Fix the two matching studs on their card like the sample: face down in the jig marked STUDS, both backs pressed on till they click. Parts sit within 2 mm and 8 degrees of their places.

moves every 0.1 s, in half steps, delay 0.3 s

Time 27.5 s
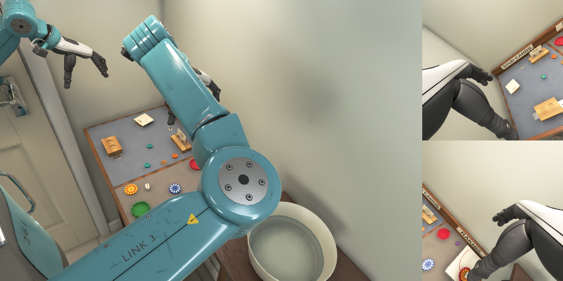C544 R495600376500600500574500567096t515488623i521606624m504606625e512569297 L413617428500600500426500433096t515512623i521394624m504394625e340612395

hold
Lm500502500
Li498500500m500519499
Li496500500m500544485
Li495500500m501555462
Lm502542456
Li498500500m502519468
Lm501504486
Lm500501494
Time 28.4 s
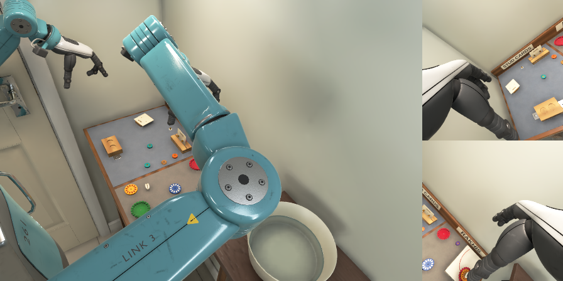C544 R495600376500600500574500567096t515488623i521606624m504606625e512569297 L413617428500600500426500433074t515512623i516395624m505452592e340612395

Lm500500496
Lm500500497 B500497495
B500491483
Lm500500499 B499483466
B498475451
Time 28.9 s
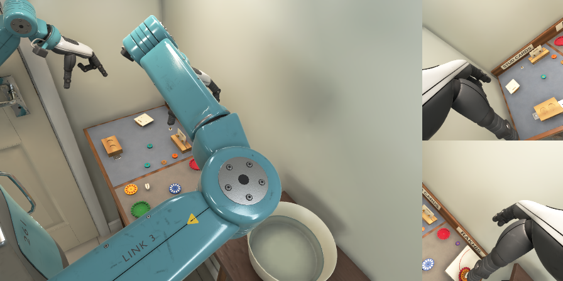C544 R496600375500600500574500567096t515488623i521606624m504606625e512569296 L414617428500600500426500433072t515512623i516395624m506456575e341612395

B498469440
B498466435
B498466435
B498468439
B498473447
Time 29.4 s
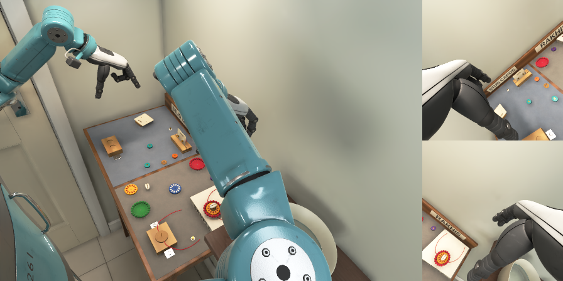C544 R520600345500600500586500551096t515488623i521606624m504606625e521569264 L449617412500600500414500449072t515512623i516395624m506456574e371612394

B498480460
B499488476
hold
hold
hold
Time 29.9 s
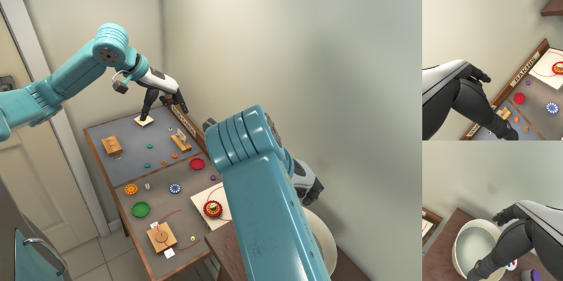C544 R537600312500600500593500536096t515488623i521606624m504606625e523569232 L479616391500600500406500465072t515512623i516394624m506456574e398612387

hold
hold
hold
hold
L488502506500494500500t500499500i500501500
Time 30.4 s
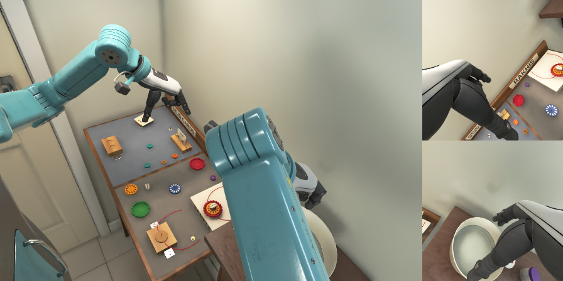C544 R536600312500600500593500536096t515488623i521606624m504606625e523569233 L479617391500600500406500465072t515512623i516394624m506456574e398612387

L474502513500488500500t500494502i499506502
L457508519500486500500t500488501i500511501
L447518526499484502500t500486500i500515498
L440538529499484502500t500489498i500512496
L440556529499482502500t500491493i500510489
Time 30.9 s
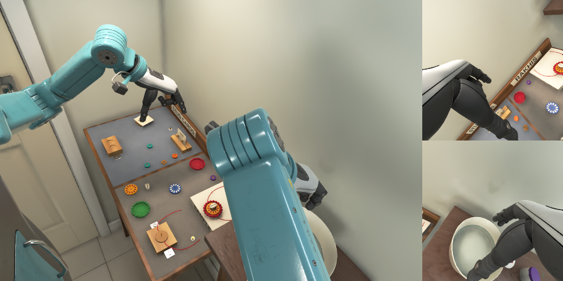C544 R536600312500600500593500536096t515488623i521606624m504606625e523569233 L474617394500600500409500458064t515507624i515401625m506456574e394614385

L449576523500482503500t500489487i500511485
L463590518502484501500t500489485i501511487
L477600511502484501500t501490488i501509493
L488604506499482502500t500495494i500503498
L496604502499482502500i500503500
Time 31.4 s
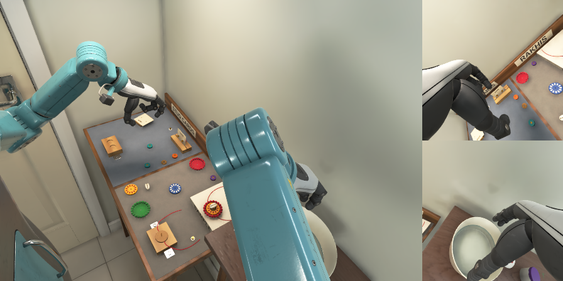C544 R536600312500600500593500536096t515488623i521606624m504606625e523569233 L460634400500600499417499445033t516487613i516423610m506456574e383626371

L500604500500484500500t500498499i500501499
L501598498502484501500t500496499i500504499m500500499
L498590499502484501500t500498500i500501500m500501500
L500576500500488500500t500499500i500502500m500500499
L500564500500492500500t501495499i501506498m500500498
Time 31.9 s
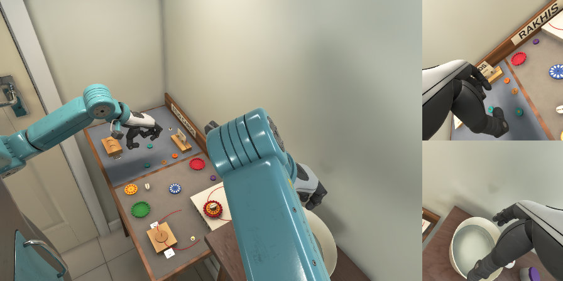C544 R536600312500600500593500536096t515488623i521606624m504606625e523569233 L458661401499600499426498433024t516480606i517428607m506456574e379635356

L501550498t500501500i500501500m500500501
L501536498t501500500i500498500m500500501
L500518500i499496501
hold
hold
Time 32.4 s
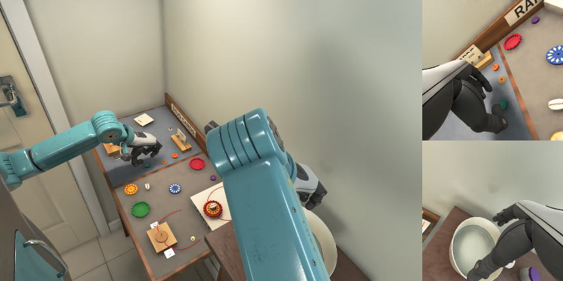C544 R536600312500600500593500536096t515488623i521606624m504606625e523569233 L458677401498600498431498428020t516478606i517431607m506457574e380639349

L500500500
hold
L499508502t500495500i500505500
L498522503
L498530503
L500526500t500498500i500505500
L500518500
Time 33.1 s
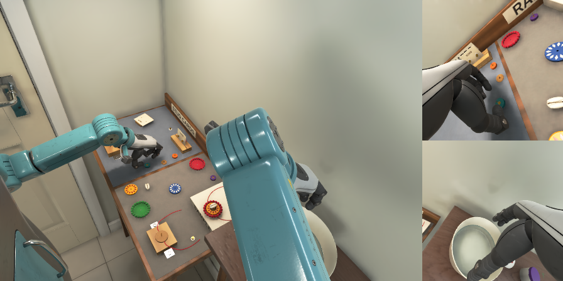C544 R536600312500600500593500536096t515488623i521606624m504606625e523569233 L458678401499600499431498428018t517476606i517431607m506457574e379639349

L500508500t500498500i500505500
Lt501497500i501505500
Li501505500
Lt500497500i500505500
Li500505500
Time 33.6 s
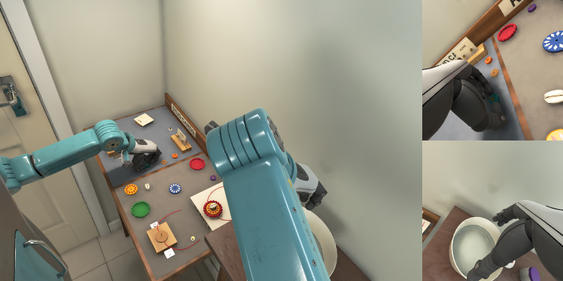C544 R536600312500600500593500536096t515488623i521606624m504606625e523569233 L458683401498600499431498428011t517472606i518437608m506457574e380639348

Lt500498499i500503498m500500499
Lt500494497i501506496m500500497
Lt501491495i502509494
Lm500500497
Lt500490495i502512494m500500497
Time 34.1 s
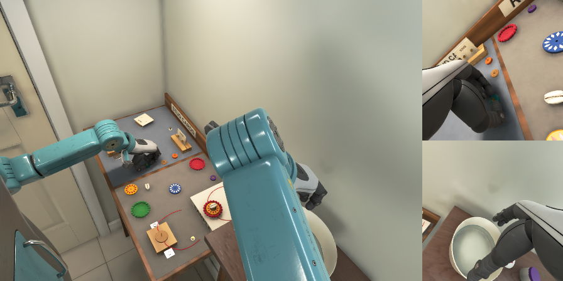C544 R536600312500600500593500536096t515488623i521606624m504606625e523569233 L458683401499600499431498428007t518470607i518440609m506457574e380639348

L500498500t500490495m500500497
L500486500501498498500m500500497
L496472502501496498500
L480466508500492500500m500500497
L462468519500486500500
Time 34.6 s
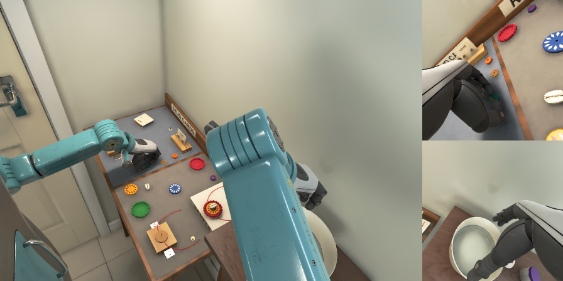C544 R536600312500600500593500536096t515488623i521606624m504606625e523569233 L458683401499600499431498428007t518469607i518440609m506456569e380639348

L439476530500484500500m500500497
L419486538500482500500
L411494542500482500500
L414500542500482500500m500499498
L424500537499482502500
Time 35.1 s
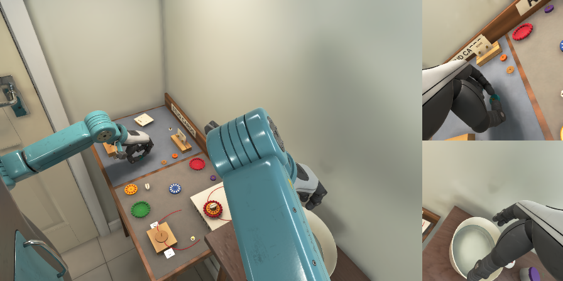C544 R536600312500600500593500536096t515488623i521606624m504606625e523569233 L448675406499600499439499421007t518469607i518440609m506456565e373636346

L438502529499484502500
L453504521500486500500
L468506514502490501500
L483506507
hold
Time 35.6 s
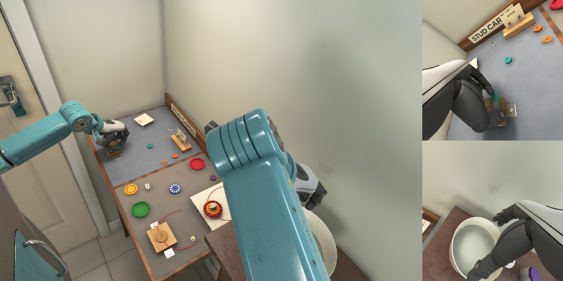C544 R536600312500600500593500536096t515488623i521606624m504606625e523569233 L428675415500600498452498412007t518469607i518440609m506455562e366633343

hold
hold
L502504504
L503508507
L502510504
L500510500
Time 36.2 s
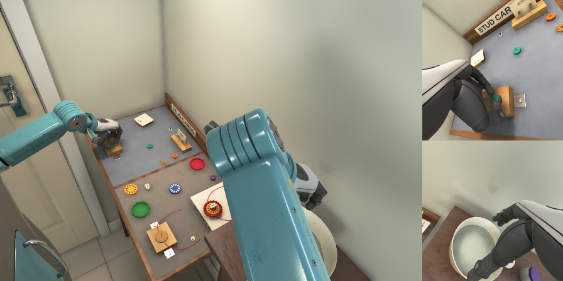C544 R536600312500600500593500536096t515488623i521606624m504606625e523569233 L425676417499600499455498411007t518469607i518440609m506455562e366633343

L500508500
L500506500
hold
L500502500
hold
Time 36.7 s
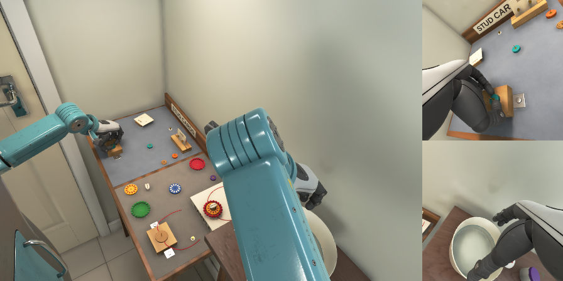C544 R536600312500600500593500536096t515488623i521606624m504606625e523569233 L425678417499600499455498411007t518469607i518440609m506455562e366634343

hold
Lt500495497i501506497
Lt500500499i500501500
Lt500501500i500499500
Lt500502500i500498500
Lt500503500i500497500
Lt500504500i500496500
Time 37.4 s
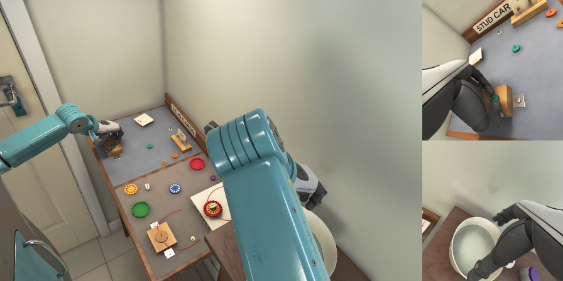C544 R536600312500600500593500536096t515488623i521606624m504606625e523569233 L425679417499600499455498411008t518470607i518440609m506455562e366634343

Lt499508500i499489500m500501504
Li498487499m500502507
Lt499504500i498488499m500502508
Lt499500499i498492499m500500506
Li499500500m500499505
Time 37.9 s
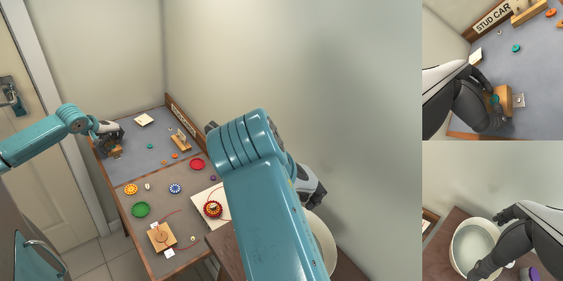C544 R536600312500600500593500536096t515488623i521606624m504606625e523569233 L425679417499600499455498411020t518478607i517430608m506457566e366634343

Li501504500
L500492500
L503482500i500503500m500500501
L513478502500502500500
L530484506500506500500
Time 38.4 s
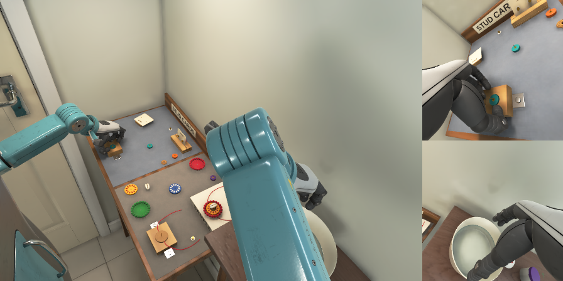C544 R536600312500600500593500536096t515488623i521606624m504606625e523569233 L425678417499600499455498411022t517478606i517427607m506457574e366634343

L552490513500510500500
L570496515500512500500
L580500518500512500500
L583500518500514500500
L580500515500514500500
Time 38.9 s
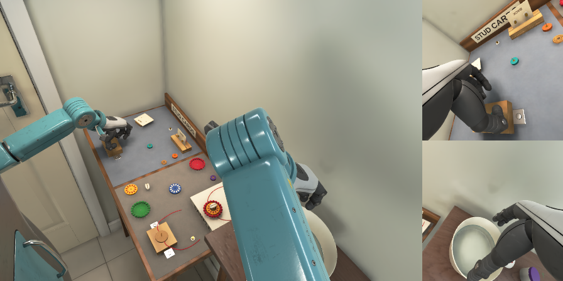C544 R536600312500600500593500536096t515488623i521606624m504606625e523569233 L436675420499600499449498414021t516478606i517428607m506457574e371634350

L568502514498512499500
L551508512500510497500
L533518506501508498500
L515518503
L504510501500502500500
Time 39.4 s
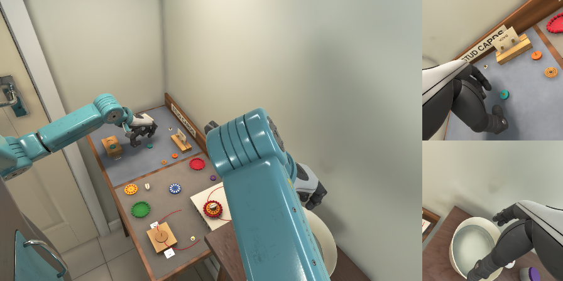C544 R536600312500600500593500536096t515488623i521606624m504606625e523569233 L454675424499600498440498420021t516478606i517428607m506457574e384634361

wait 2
L500500500
L500502500t500499500i500502500
L500512503t501496500i501505500
L500524503
L500526503i501505500
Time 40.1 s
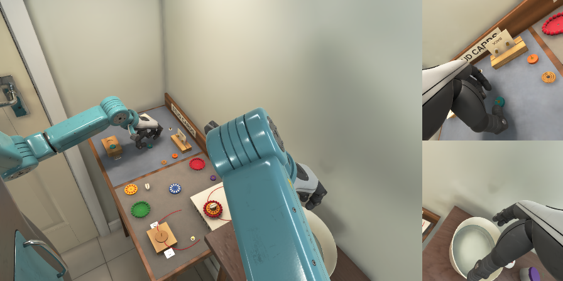C544 R536600312500600500593500536096t515488623i521606624m504606625e523569233 L456678424499600498438498422021t516478606i517428607m506457574e385635361

L502520501t500498500i500505500
L500512500t500498500
Lt500498500i500505500
Lt500497500i500505500
Lt500497500
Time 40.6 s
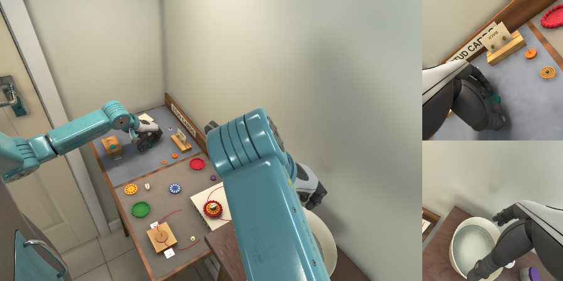C544 R536600312500600500593500536096t515488623i521606624m504606625e523569233 L456683425499600498438498422013t517473606i518435607m506457574e386636360

Lt500496500i500505500
Lt500501500i500501500
Lt501497498i501504498m500500499
Lt501493497i502507496m500500497
Lt501490496i502509495
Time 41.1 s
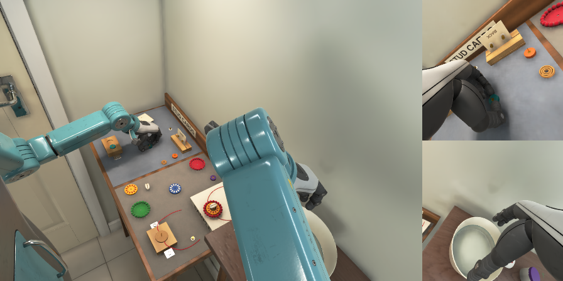C544 R536600312500600500593500536096t515488623i521606624m504606625e523569233 L456683425499600499438498422007t517470607i518440608m506457574e386636360

Lm500500497
Lt500490495i501512494m500500497
L500492500m500500497
L500478500m500500497
L489466502500496500500
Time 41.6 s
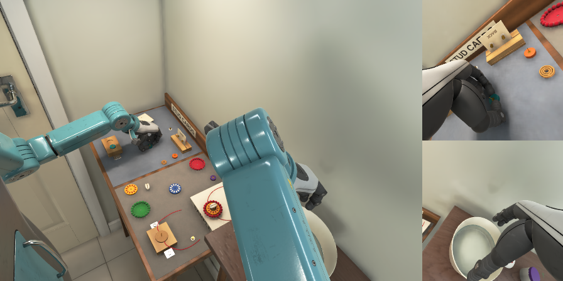C544 R536600312500600500593500536096t515488623i521606624m504606625e523569233 L456683425499600498438498422007t518469607i518440608m506457570e386636360

L470460501500492500500m500500497
L445464498500490500500
L421476498500488500500m500500497
L404488498500488500500
L401494498500488500500
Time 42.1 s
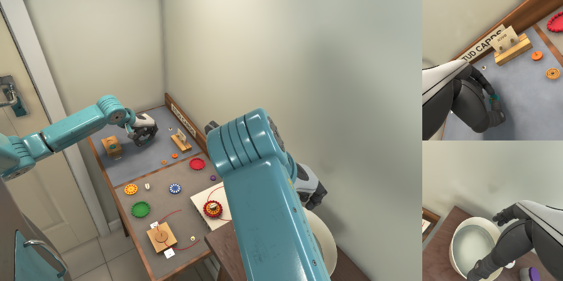C544 R536600312500600500593500536096t515488623i521606624m504606625e523569233 L450675425499600499442498419007t518469607i518440609m506457566e381634359

L408498498500488500500m500499499
L421502498499488502500
L442506498499490502500
L464516499500492500500
L480518500502494501500
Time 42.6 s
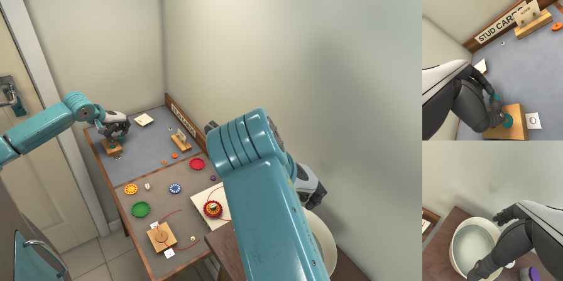C544 R536600312500600500593500536096t515488623i521606624m504606625e523569233 L426673424500600498451498413007t518469607i518440609m506456563e367631349

hold
hold
hold
L501504498
L501510498
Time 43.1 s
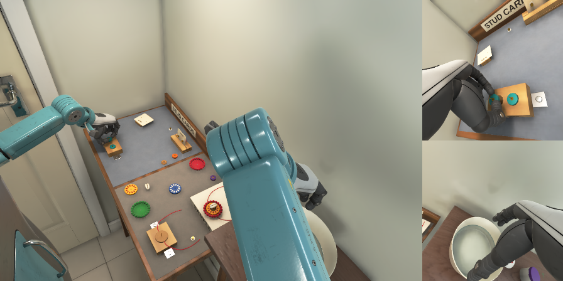C544 R536600312500600500593500536096t515488623i521606624m504606625e523569233 L421676424499600499455499411007t518469607i518440609m506456563e365632346

L500512500
L500512500
L500510500
L500506500
L500504500
hold
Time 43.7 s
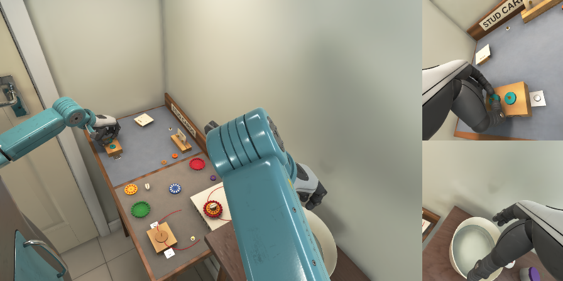C544 R536600312500600500593500536096t515488623i521606624m504606625e523569233 L421678424499600499455499411007t518469607i518440609m506456563e366632346

hold
Lt500495497i501506497
Lt500500499i500501500
Lt500501500i500499500
Lt500502500i500498500
Lt500503500i500497500
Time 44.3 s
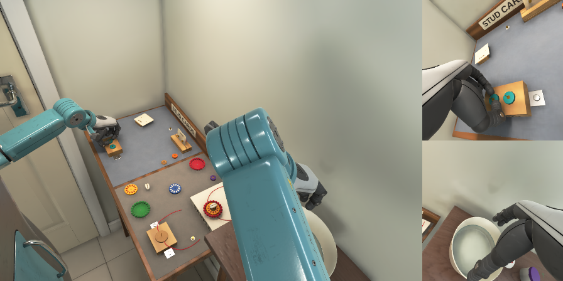C544 R536600312500600500593500536096t515488623i521606624m504606625e523569233 L421679424499600499455499411007t518469607i518440609m506456563e366632346

Lt500504500i500496500
Lt499508500i498488500m500501504
Lt497511500i497482499m500501507
Lt496512506i496476503m500501507
Lt498509504i497479503m500500506
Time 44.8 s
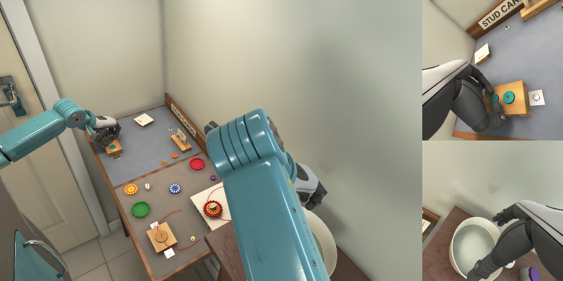C544 R536600312500600500593500536096t515488623i521606624m504606625e523569233 L421679423499600499455499411015t518475607i518435608m506456564e366632345

Lt498507503i498488503m500500504
Lt500507502i500503502m500500503
Lt500507502i501508502
Li501508501
L498500499t501506502
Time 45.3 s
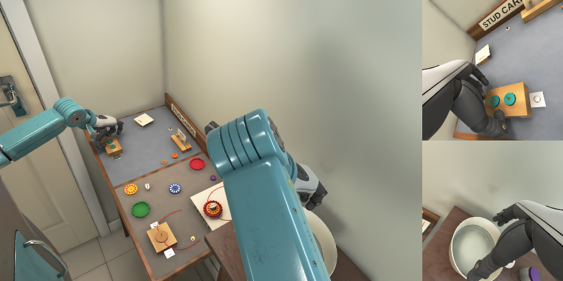C544 R536600312500600500593500536096t515488623i521606624m504606625e523569233 L422678424499600499455499411036t514485610i514411611m506457573e366632346

L498490499498496499500t501506502
L502480504501488498500
L507478510501476498500t500499500
L513484516500468500500t500497499
L517492524499464502500
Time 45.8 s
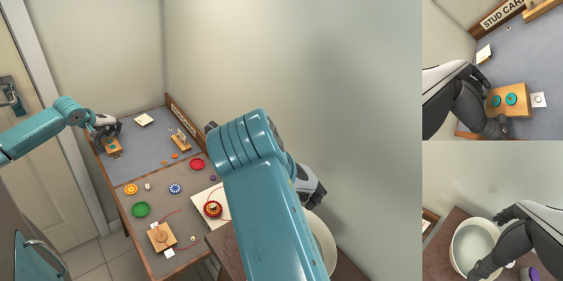C544 R536600312500600500593500536096t515488623i521606624m504606625e523569233 L421676424500600499458499409039t515491612i515418612m506457574e366632346

L522496531502464501500t500498499
L527498539502464501500
L530498541500462500500
L532498545500462500500
L534500546502464501500
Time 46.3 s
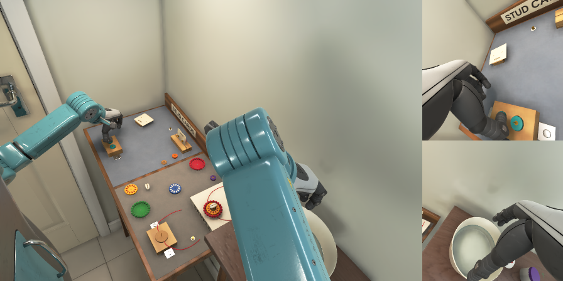C544 R536600312500600500593500536096t515488623i521606624m504606625e523569233 L426674431500600499489499401036t515488611i515419612m506457574e379638351

L532500548502464501500
L531500546502462501500
L532500545500462500500
L531500542500464500500
L528498540502464501500
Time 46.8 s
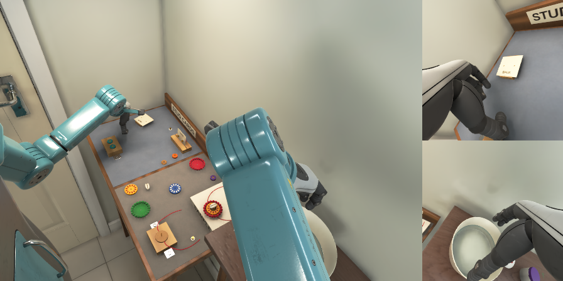C544 R536600312500600500593500536096t515488623i521606624m504606625e523569233 L434674443500600499523499403036t515488611i515419612m506457574e398638361

L523500536502464501500
L523500533502464501500
L521500529502462501500
L517502524501462498500
L514508518501468498500
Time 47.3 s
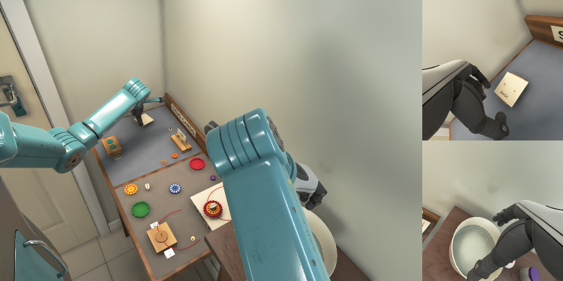C544 R536600312500600500593500536096t515488623i521606624m504606625e523569233 L442674453500600499554499416036t515488611i515419612m506457574e416632371

L509514511502476501500
L505512506502486501500
L500506503500494500500
hold
L500500500
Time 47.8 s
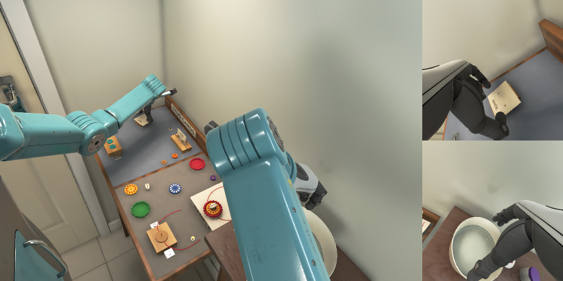C544 R536600312500600500593500536096t515488623i521606624m504606625e523569233 L445676458500600500574500433036t515488611i515419612m506457574e428623376

hold
L500502500
L499508504
L498514506
L499518504
L499518502
L500516500502500501500
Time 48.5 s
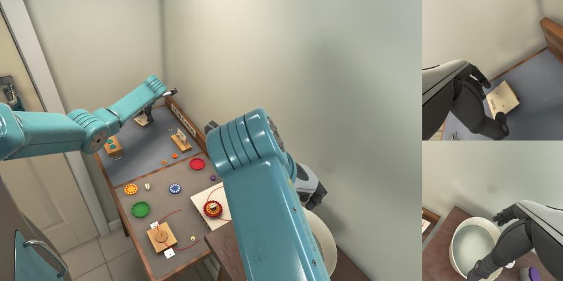C544 R536600312500600500593500536096t515488623i521606624m504606625e523569233 L445677458500600500574500433036t515488611i515419612m506457574e428622377

L500512500
L500508500
hold
hold
Lt500499500i500502500
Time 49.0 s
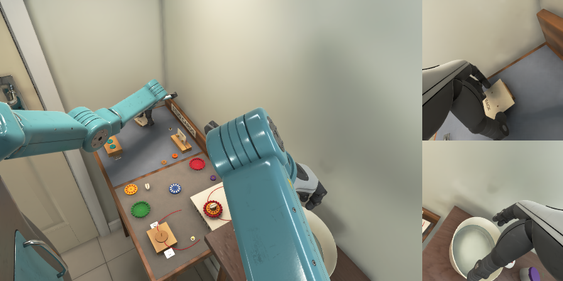C544 R536600312500600500593500536096t515488623i521606624m504606625e523569233 L444681459500600500574500433036t515488611i515418612m506457574e429621377

Lt500496500i501504500m500500499
Lt500494500i501506499m500500497
hold
Lm500500497
Lt500496500i500503500m500500497
Lm500500497
Lt501496500m500500497
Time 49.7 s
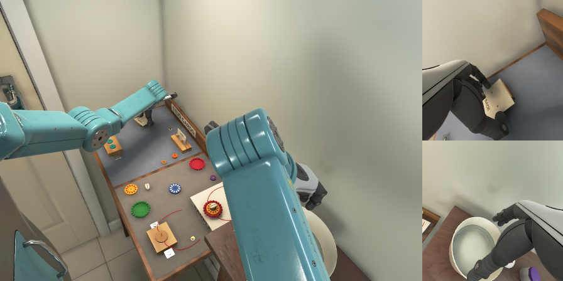C544 R536600312500600500593500536096t515488623i521606624m504606625e523569233 L444681459500600500574500433033t515487611i515420612m506457571e429621377

L500498500m500500497
L500486500m500499498
L496474492500504500500m500499498
L488464479500508500500t500499499
L477466459500510500500
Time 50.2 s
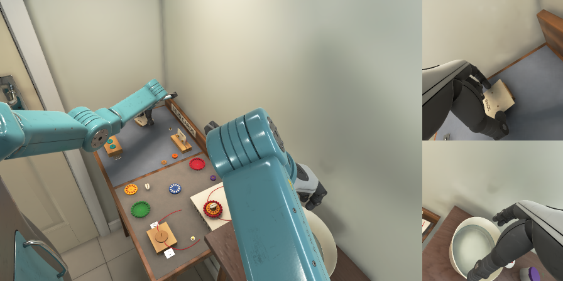C544 R536600312500600500593500536096t515488623i521606624m504606625e523569233 L444679459500600500574500433031t515485611i515421612m506457566e429622377

L465476438500512500500m500500501
L455488421498512499500
L449496412497512500500i500501499
L449500410499514502500e421544432
L451502414499514502500e423534433
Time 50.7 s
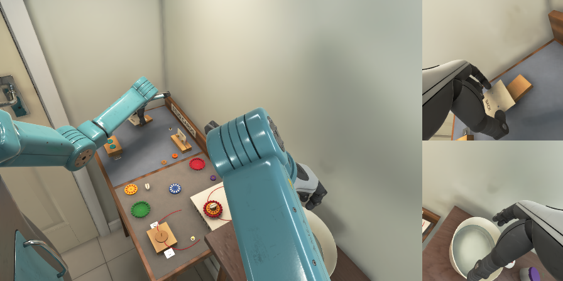C544 R536600312500600500593500536096t515488623i521606624m504606625e523569233 L438672447500600501568500426032t515485611i515421612m506456566e415635366

L457500423500512500500e434526438
L463502434497512500500
L470504449497510500500
L479506463497508500500
L488506479500504500500
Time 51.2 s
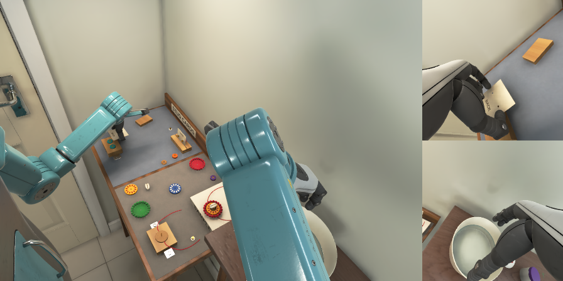C544 R536600312500600500593500536096t515488623i521606624m504606625e523569233 L426672425500600501558501419032t515485611i515421611m506456566e397644349

L496504492500502500500
hold
Lm500500501
hold
hold
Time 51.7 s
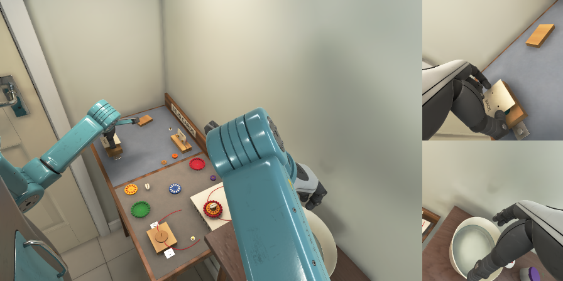C544 R536600312500600500593500536096t515488623i521606624m504606625e523569233 L423673420500600500555500416032t515485611i515421611m506456567e392645344

L500504500
L502510501
L500512500
L500508500
L500506500
L500504500
hold
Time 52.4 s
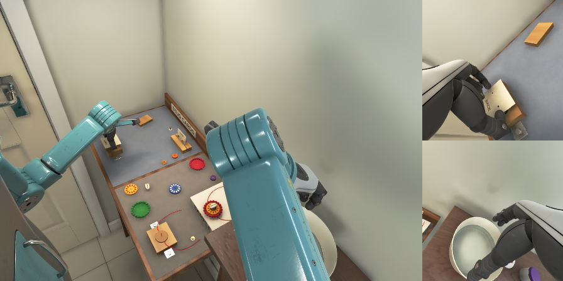C544 R536600312500600500593500536096t515488623i521606624m504606625e523569233 L423675420500600500555500416032t515485611i515421611m506456567e392645343

L500502500
hold
hold
hold
L500504500t500499500m500500501
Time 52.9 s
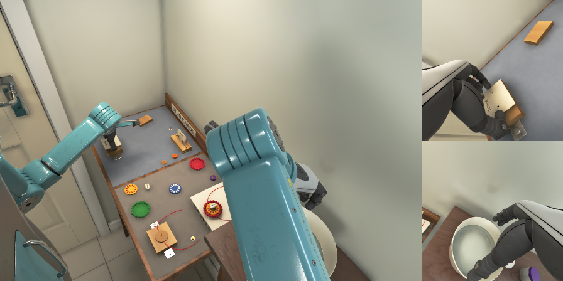C544 R536600312500600500593500536096t515488623i521606624m504606625e523569233 L423676420500600500555500416032t515485611i515421611m506456567e392645343

L500508500t500501501i500499501m500501503
Lt500503503i500497503m500500506
L500500500t500504503i500496503m500500506
L500490500
L500482500t500502501
L500486500
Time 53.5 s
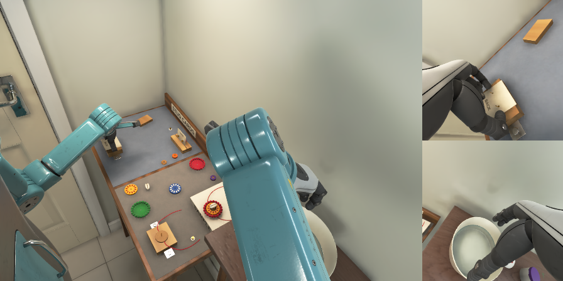C544 R536600312500600500593500536096t515488623i521606624m504606625e523569233 L423677420500600500555500416035t515487612i515419613m506456571e392645343

L500494500
hold
hold
L511498508500506500500t500497496i500503496
L526494516500512500500t501492492i501508493
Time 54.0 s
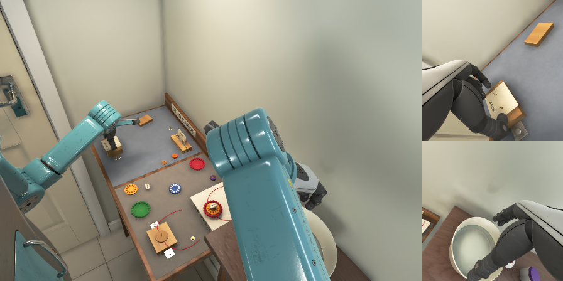C544 R536600312500600500593500536096t515488623i521606624m504606625e523569233 L423674420500600500555500416038t515490614i515417615m506456574e393645344

L545496527500518500500t501488493i501511494
L562498537500522500500t501490496i501510497
L577500547498524499500t500495499i500501499e536484553
L588500555498526499500t500500499i500502499m500500499
L595500560500526500500t500503500i500503500m500500501
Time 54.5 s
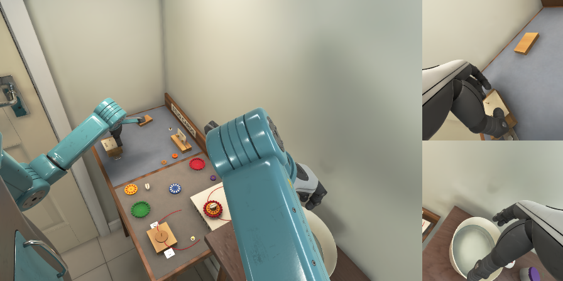C544 R536600312500600500593500536096t515488623i521606624m504606625e523569233 L432674425500600500544500410022t516479607i517428608m506456574e397644349

L598500560501524498500t501499500
L597498557500524497500m500500501
L593500556500526497500t500496500
L582504551501526498500t500500499i500501500
L569510542501524498500t500499499i501503499m500500497
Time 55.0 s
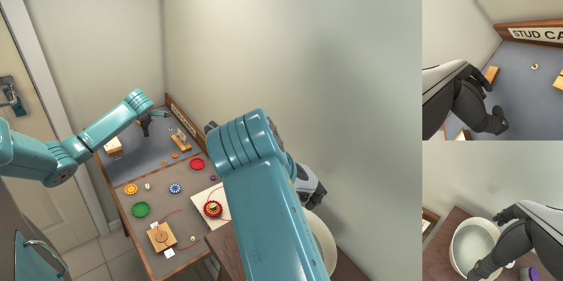C544 R536600312500600500593500536096t515488623i521606624m504606625e523569233 L456674441500600499523499403019t517477606i517432608m506456575e412637364

L545520527500520500500t500499500i500501500m500500499
L525528513498514499500i500502499m500500499
L511520505i499499500m500500501
L503506502501502498500t501499500i500499500m500500501
L500502500
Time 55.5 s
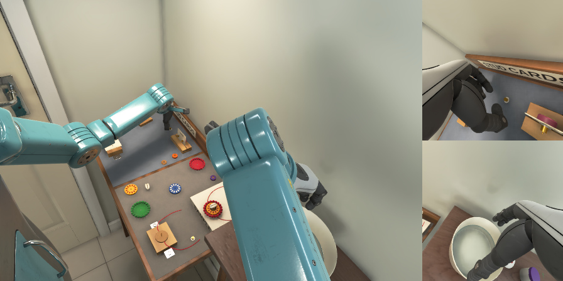C544 R536600312500600500593500536096t515488623i521606624m504606625e523569233 L471677450499600498504498400016t517475606i517434607m506456573e423630371

Lt500499500
hold
L502506501t500495500i500505500
L503516502
L503522502
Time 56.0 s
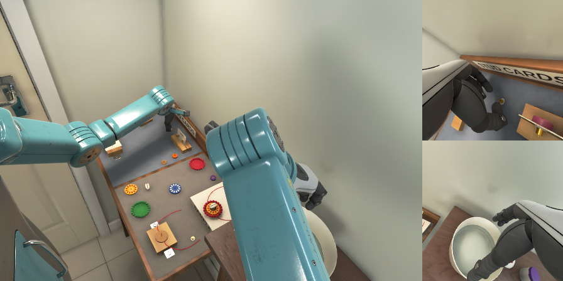C544 R536600312500600500593500536096t515488623i521606624m504606625e523569233 L471678450500600498504498400015t517474606i517433607m506456574e424630371

L502522501500502500500t500498500i500505500
L500514500t500498500
L500506500t500498500i500505500
Lt500497500i500505500
Lt500497500i501505500
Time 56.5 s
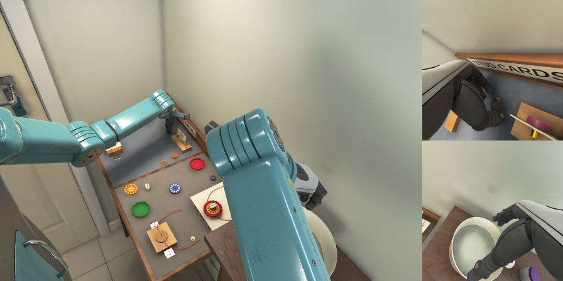C544 R536600312500600500593500536096t515488623i521606624m504606625e523569233 L472683451500600498503498400006t517469606i518440608m506456574e425629371

Lt500497500i501505500
Lt500497500i501505500
Lt500497500i500504500
Lt500497500
Lt500500499i500502499
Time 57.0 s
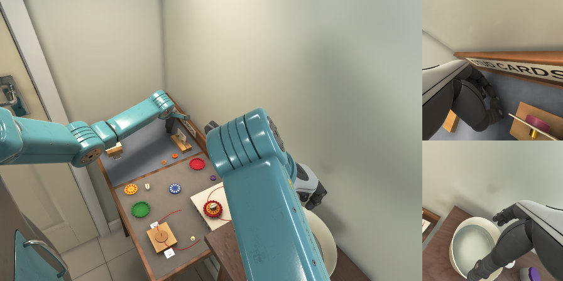C544 R536600312500600500593500536096t515488623i521606624m504606625e523569233 L472683451500600498503498400000t517464606i519447608m506456574e425629371

Lt501497497i501504497m500500498
Lt501495496i501506496m500500497
Lt501495497m500500497
Lt501493497i501506497m500500497
L500498500m500500497
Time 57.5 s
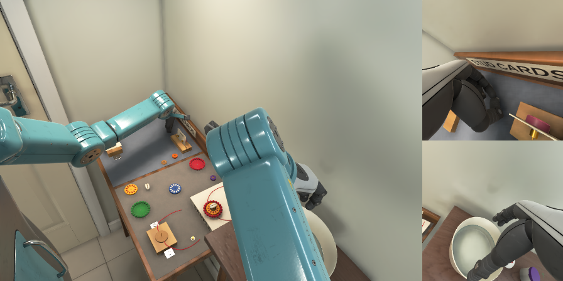C544 R536600312500600500593500536096t515488623i521606624m504606625e523569233 L472683451500600498503498400000t518465606i519448608m506456572e425629371

L500488500m500500497
L497474498500502500500
L487462491501508498500m500500497
L471460482500516500500
L450466467500520500500
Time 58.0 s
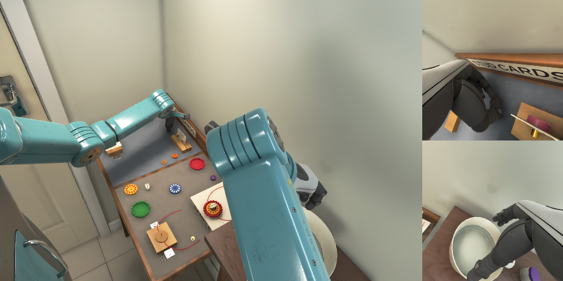C544 R536600312500600500593500536096t515488623i521606624m504606625e523569233 L472680451500600498502498400000t518464606i519448608m507456568e424629371

L432476454500520500500m500500497
L419486445500520500500e390524468
L412494440497522500500
L411500439497522500500m500499499
L411502439500520500500
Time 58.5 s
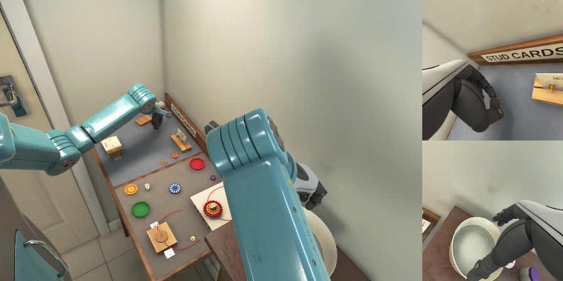C544 R536600312500600500593500536096t515488623i521606624m504606625e523569233 L458673441500600499486499401000t518464606i519448608m507456564e403636366

L414502441500520500500
L421500446499520502500
L432500454497522500500
L442502461497520500500
L456506471500516500500
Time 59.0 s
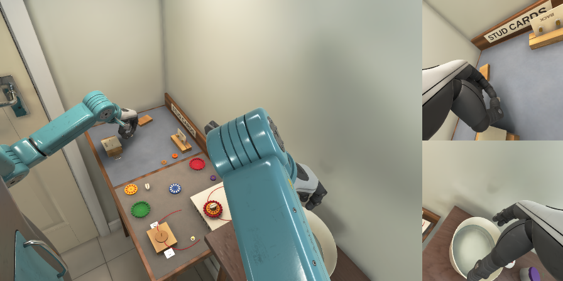C544 R536600312500600500593500536096t515488623i521606624m504606625e523569233 L435672425500600499467499406000t518464606i519448608m507455563e377636352

L470506481500512500500
L485504490
hold
hold
L500506500t501492496i502507495
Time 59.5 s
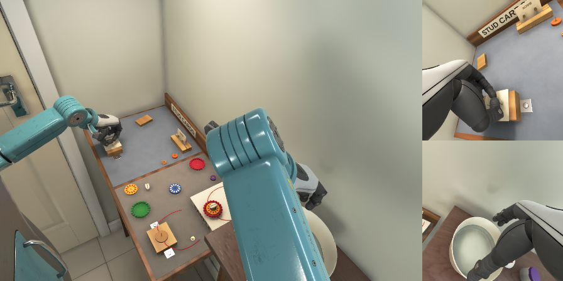C544 R536600312500600500593500536096t515488623i521606624m504606625e523569233 L425673418499600499455499411000t518464606i519448608m507455563e366633344

L500512500t501488493i502511492m500500501
L500514500t501486492i502513491
L500512500t501485491i500514490m499500500
L500510500i502514490m500500499
L500508500
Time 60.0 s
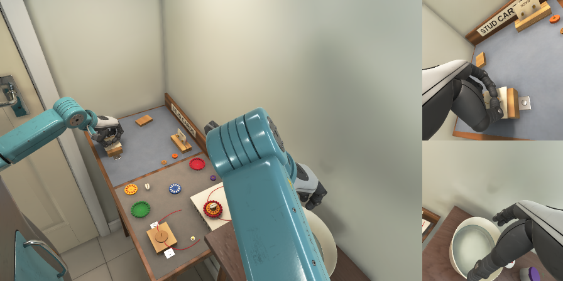C544 R536600312500600500593500536096t515488623i521606624m504606625e523569233 L425675418499600499455498411000t518464606i521448608m507455564e366633344

L500512500
L500516500
L500522500
L498526499
L498528499
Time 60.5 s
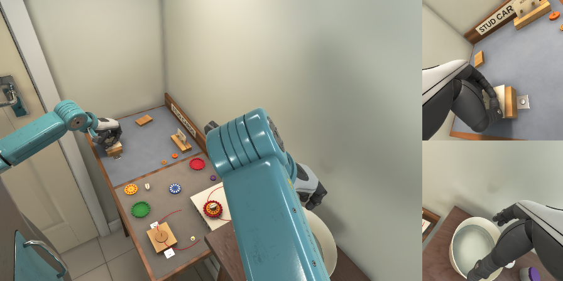C544 R536600312500600500593500536096t515488623i521606624m504606625e523569233 L425677418500600499455499411000t517464606i519448608m507455563e366634343

L498530499
hold
L498530499
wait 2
L498516499t501492497i501507496
L498504499t500500501i500501500
L500502500t500501500i500499500
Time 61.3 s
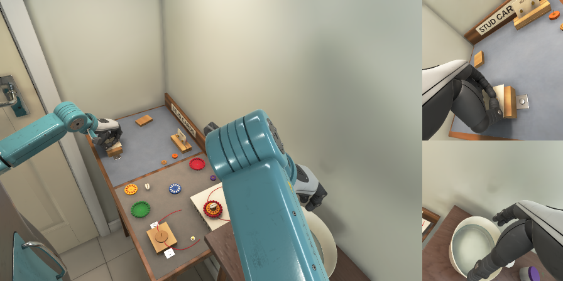C544 R536600312500600500593500536096t515488623i521606624m504606625e523569233 L425677418500600500455500411000t517465605i519448607m507455563e366634343

L501500498t500502500i500498500
L503492495500502500500t500504501i500497500
L511484488500506500500t500506500i499492500m500501503
L526486474500516500500t500509500i498487500m500501507
L541494456500528500500m500502507
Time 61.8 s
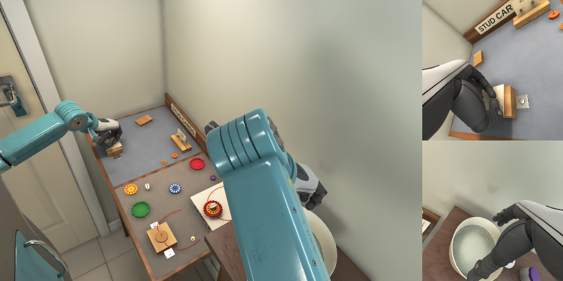C544 R536600312500600500593500535096t515488623i521606624m504606625e523569233 L425677418499600498455498411000t517466605i519447607m507455563e366634343

L555500441500534500500t501502501i499493501m500501507
L565500429500536500500m499500505
L575500423500536500500
L577500420500536500500m500499502
L577500420498536499500
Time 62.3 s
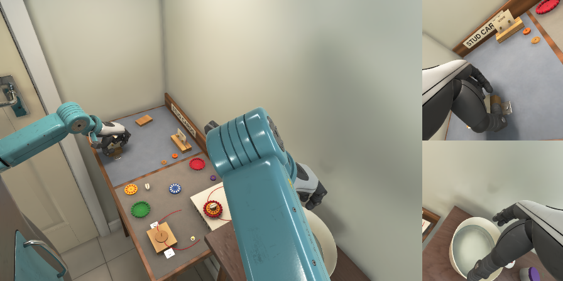C544 R536600312500600500593500536096t515488623i521606624m504606625e523569233 L435675408499600499437499422015t517474606i517433607m507457571e365633343

L575500419498538499500
L575500419498538499500
L575500419499536502500
L577500420500536500500
L577500420498536499500
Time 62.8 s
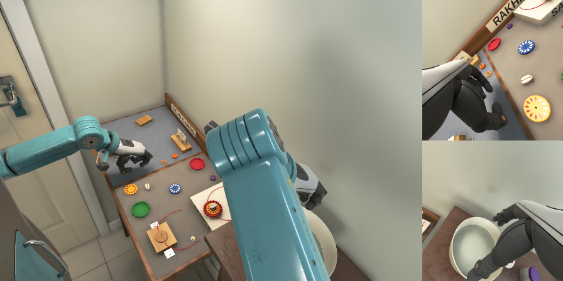C544 R536600312500600500593500536096t515488623i521606624m504606625e523569233 L455675386499600499415498447014t518474607i517433608m506456574e370635346

L575500419498536499500
L574500420498536499500
L576500421498538499500
L577500420500538500500
L573500422500536500500
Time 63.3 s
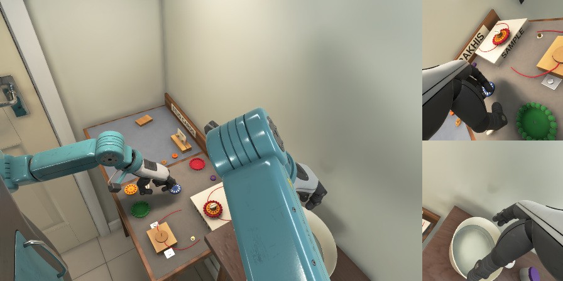C544 R536600312500600500593500536096t515488623i521606624m504606625e523569233 L475675365498600500402498478014t518474607i517433608m506456574e384640351

L571500425498536499500
L562502434497536500500
L551504446498536499500
L534514463498528499500
L519522480498520499500
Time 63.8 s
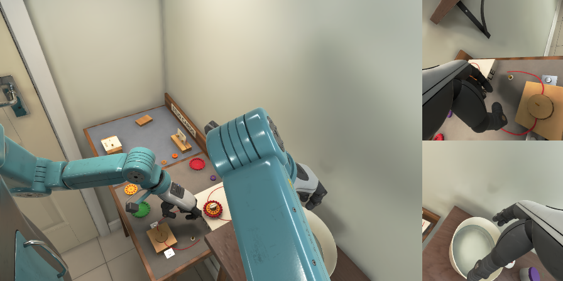C544 R536600312500600500593500536096t515488623i521606624m504606625e523569233 L495675345498600501401498512014t518474607i517433608m506456574e405643353

L509518491
L503506500500504500500
L500500500
hold
hold
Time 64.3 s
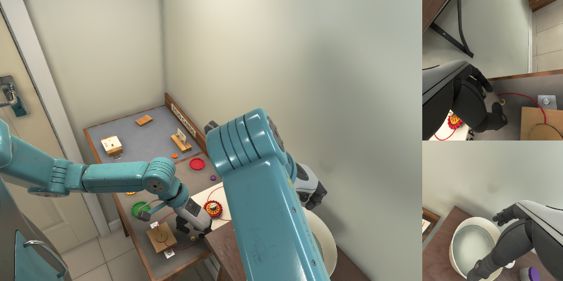C544 R536600312500600500593500536096t515488623i521606624m504606625e523569233 L502678338498600500405498530014t518474607i517433608m506456574e410643354

L498512499t500495500i501505500
L498522496e492506484
L498522496i500505500e492506484
L501516498t500498500i500505500e496504492
L500510500i500505500e497502498
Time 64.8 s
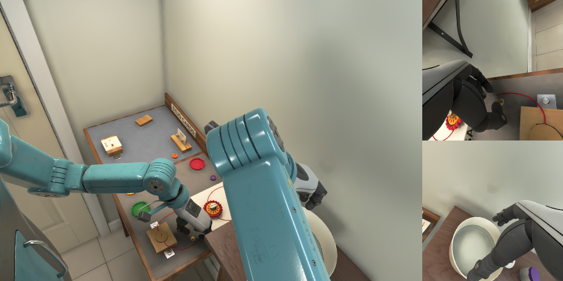C544 R536600312500600500593500536096t515488623i521606624m504606625e523569233 L501681338498600500405498531009t518470607i518436608m506456574e410643353

Lt500498500i501505500e497500500
L500500500t500497500i501505500
Lt500496500i501505500
Lt500496500i500505500
Li500504500
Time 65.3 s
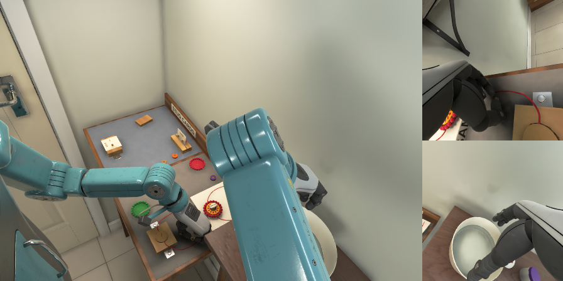C544 R536600312500600500593500536096t515488623i521606624m504606625e523569233 L501683337498600500405498531003t518467607i519443608m507456574e409644352

Lt500497500
Lt500500498i500502498
Lt500498497i501504497m500500498
Lt501496496i502506496m500500497
Li501505497m500500497
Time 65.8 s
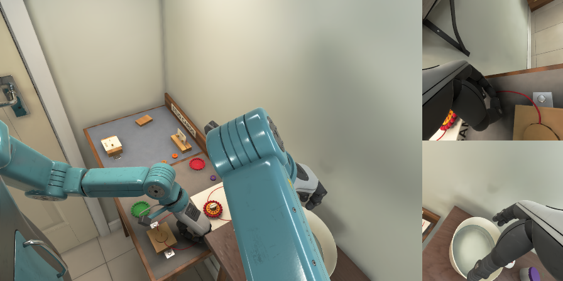C544 R536600312500600500593500536096t515488623i521606624m504606625e523569233 L501683337498600500405498531000t517464607i519447609m507456574e410644352

Lt501494497i501506497m500500497
Lm500500497
L500494500500498497500m500500497
L500480500501496498500m500500497
L494466508500490500500
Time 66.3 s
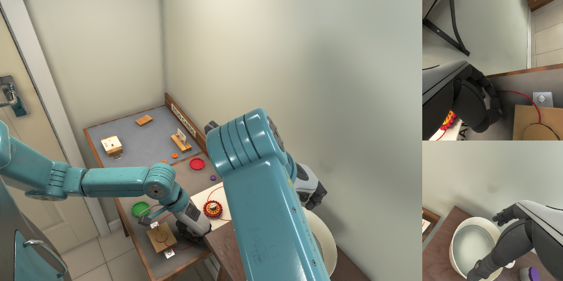C544 R536600312500600500593500536096t515488623i521606624m504606625e523569233 L501683337498600500405498531000t518465606i520448608m507456570e410644352

L484456518500480500500m500500497
L466458537500472500500
L448464556500468500500m500500497
L435476571499466502500
L429488579499466502500
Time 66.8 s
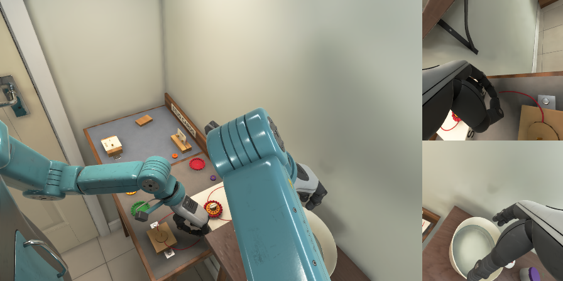C544 R536600312500600500593500536096t515488623i521606624m504606625e523569233 L498674341499600500402499518000t518465606i520448608m507456565e406643352

L425496581500468500500t501494498m500499499e420482502
L424498583502468501500
L424500583502466501500
L424502583502466501500
L425502581500466500500
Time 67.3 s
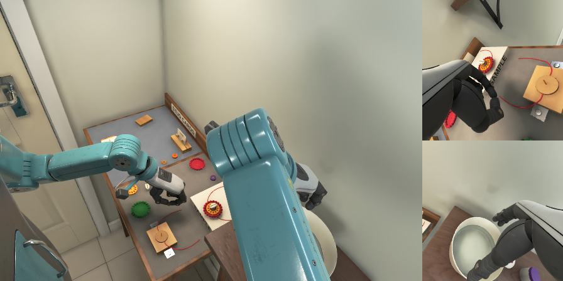C544 R536600312500600500593500536096t515488623i521606624m504606625e523569233 L479671362499600499401499487000t518465606i520448608m507455563e386639354

L425500581500466500500
L425500581502466501500
L425502581502466501500
L424502583502466501500e471488479
L424502583500468500500e476490483
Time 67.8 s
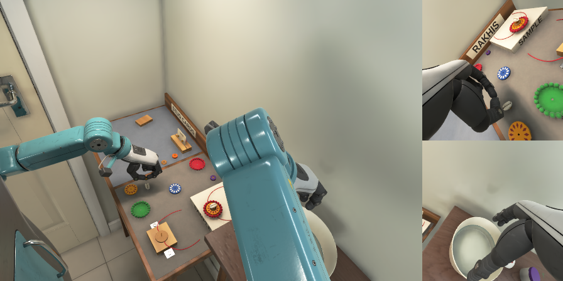C544 R536600312500600500593500536096t515488623i521606624m504606625e523569233 L459671383499600499410499457000t518465607i520448608m507455563e370633350

L425500581500468500500
L425500581502466501500
L426500580502466501500
L430500578502466501500
L436500570500466500500
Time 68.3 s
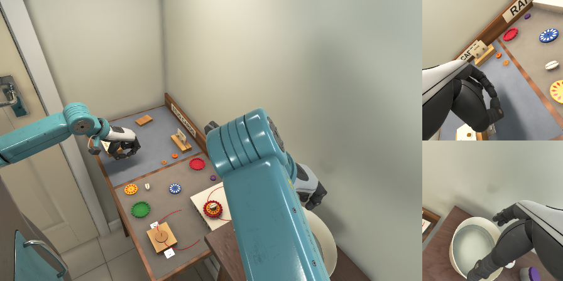C544 R536600312500600500593500536096t515488623i521606624m504606625e523569233 L438671405499600498427499432000t518465607i520448608m507455563e363630347

L444500561500466500500
L458506546500470503500
L472514532500478503500
L486514517502488501500
L494508505
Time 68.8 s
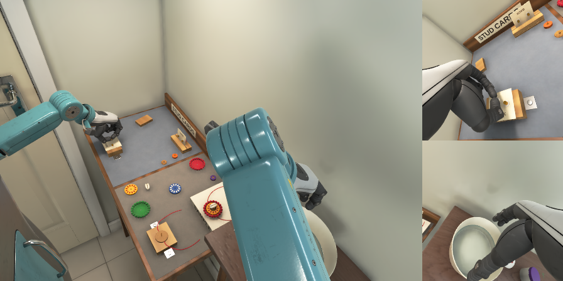C544 R536600312500600500593500536096t515488623i521606624m504606625e523569233 L422671422500600498450498413000t518465607i520448608m507455563e363630347

hold
L500500500500500500500
hold
L502500501t502492496i501507496
L504504501t502488493i501511493m500500501
L506508502t502485492i501513491
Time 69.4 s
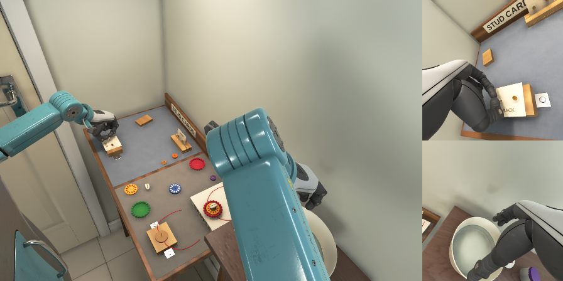C544 R536600312500600500593500536096t515488623i521606624m504606625e523569233 L420673424500600498455498411000t518465607i520448608m507455563e364631347

L503510502t502485492i500514490
L502512501m500500499
L500510500t503484491
L500510500
L500512500
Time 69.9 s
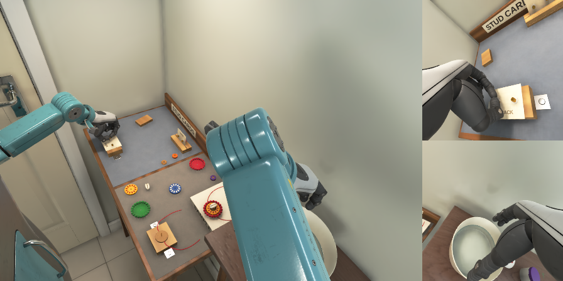C544 R536600312500600500593500536096t515488623i521606624m504606625e523569233 L421675425499600498455498411000t518464607i519448609m507455564e365631347

L500516500
L500522500
L500528500
L500528500t502484491
L500530500
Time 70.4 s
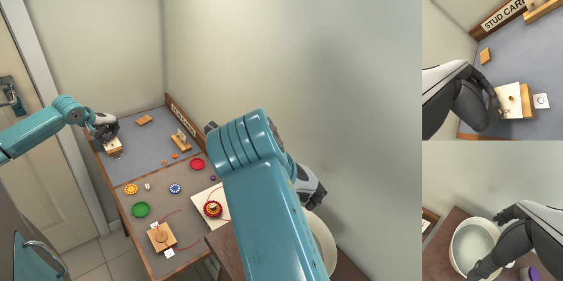C544 R536600312500600500593500536096t515488623i521606624m504606625e523569233 L421677424500600499455499411000t518465607i519448608m507455563e366632347

hold
hold
hold
hold
hold
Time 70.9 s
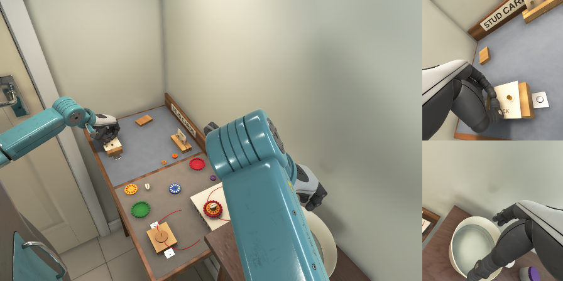C544 R536600312500600500593500536096t515488623i521606624m504606625e523569233 L421678425500600500455500411000t517465606i519449608m507455563e366632347

hold
hold
hold
hold
hold
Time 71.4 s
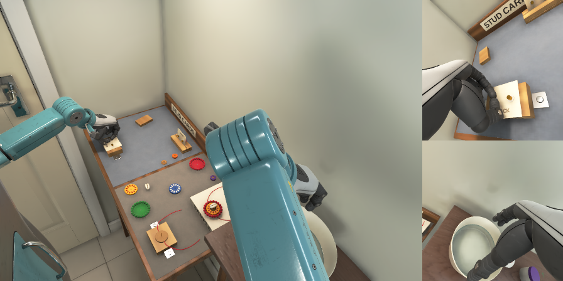C544 R536600312500600500593500536096t515488623i521606624m504606625e523569233 L421678425500600499455500411000t517465606i519449608m507455563e366632347

hold
hold
hold
hold
hold
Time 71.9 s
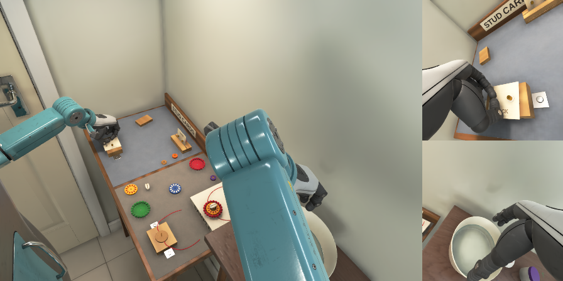C544 R536600312500600500593500536096t515488623i521606624m504606625e523569233 L421678425500600499455500411000t517465606i519449608m507455563e366632347

hold
L500512500t501491497i501507496
L500502500t499500500i500501500
L500500500t500501500i500499500
L500498500t500502500i500498500
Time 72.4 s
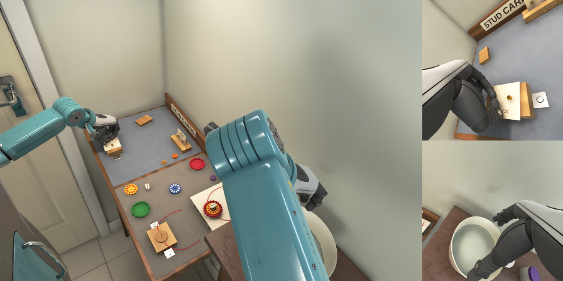C544 R536600312500600500593500536096t515488623i521606624m504606625e523569233 L421678425500600499455499411000t517465606i519448608m507455563e366632347

L500484500t500503501i500497500
L500468497t500504501i500497500
L492454484t500508500i499488500m500501504
L484448471t500511500i498484500m500501506
L479454458t498516504i497481500m500500506
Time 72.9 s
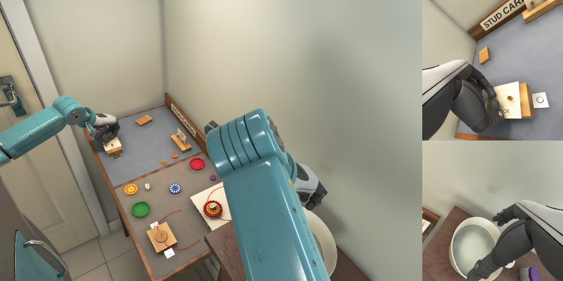C544 R536600312500600500593500536096t515488623i521606624m504606625e523569233 L421675424500600498455498411003t517468607i519446608m507455563e365631347

L476464454t499512503i498486500m500500506
L479476461t499506500m500500506
L485484470t500500497
L492492484
hold
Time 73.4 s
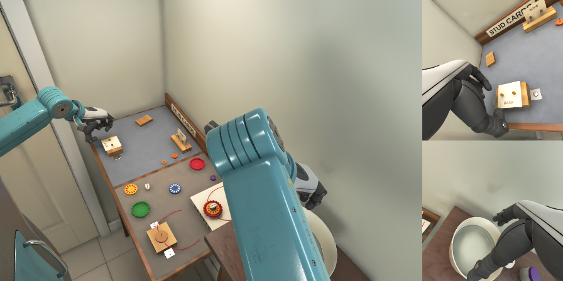C544 R536600312500600500593500536096t515488623i521606624m504606625e523569233 L416664415500600499455499411030t515485610i516424608m507456570e358628340

L500500500
hold
hold
hold
hold
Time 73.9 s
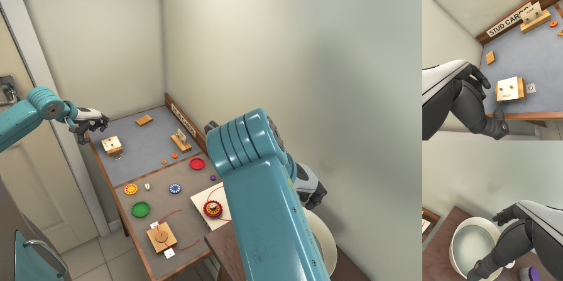C544 R536600312500600500593500536096t515488623i521606624m504606625e523569233 L415662412500600498455498411030t516484607i516423608m507456574e357628338

hold
hold
hold
hold
hold
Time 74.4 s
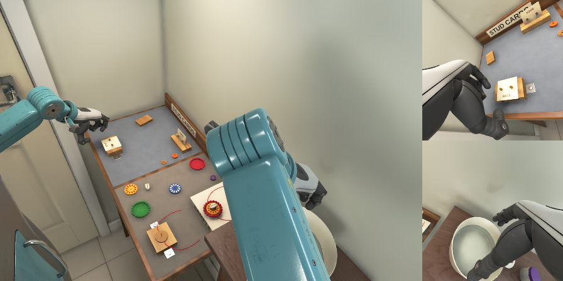C544 R536600312500600500593500536096t515488623i521606624m504606625e523569233 L415662412500600498455498411030t515484607i516423608m507456574e357628338

done
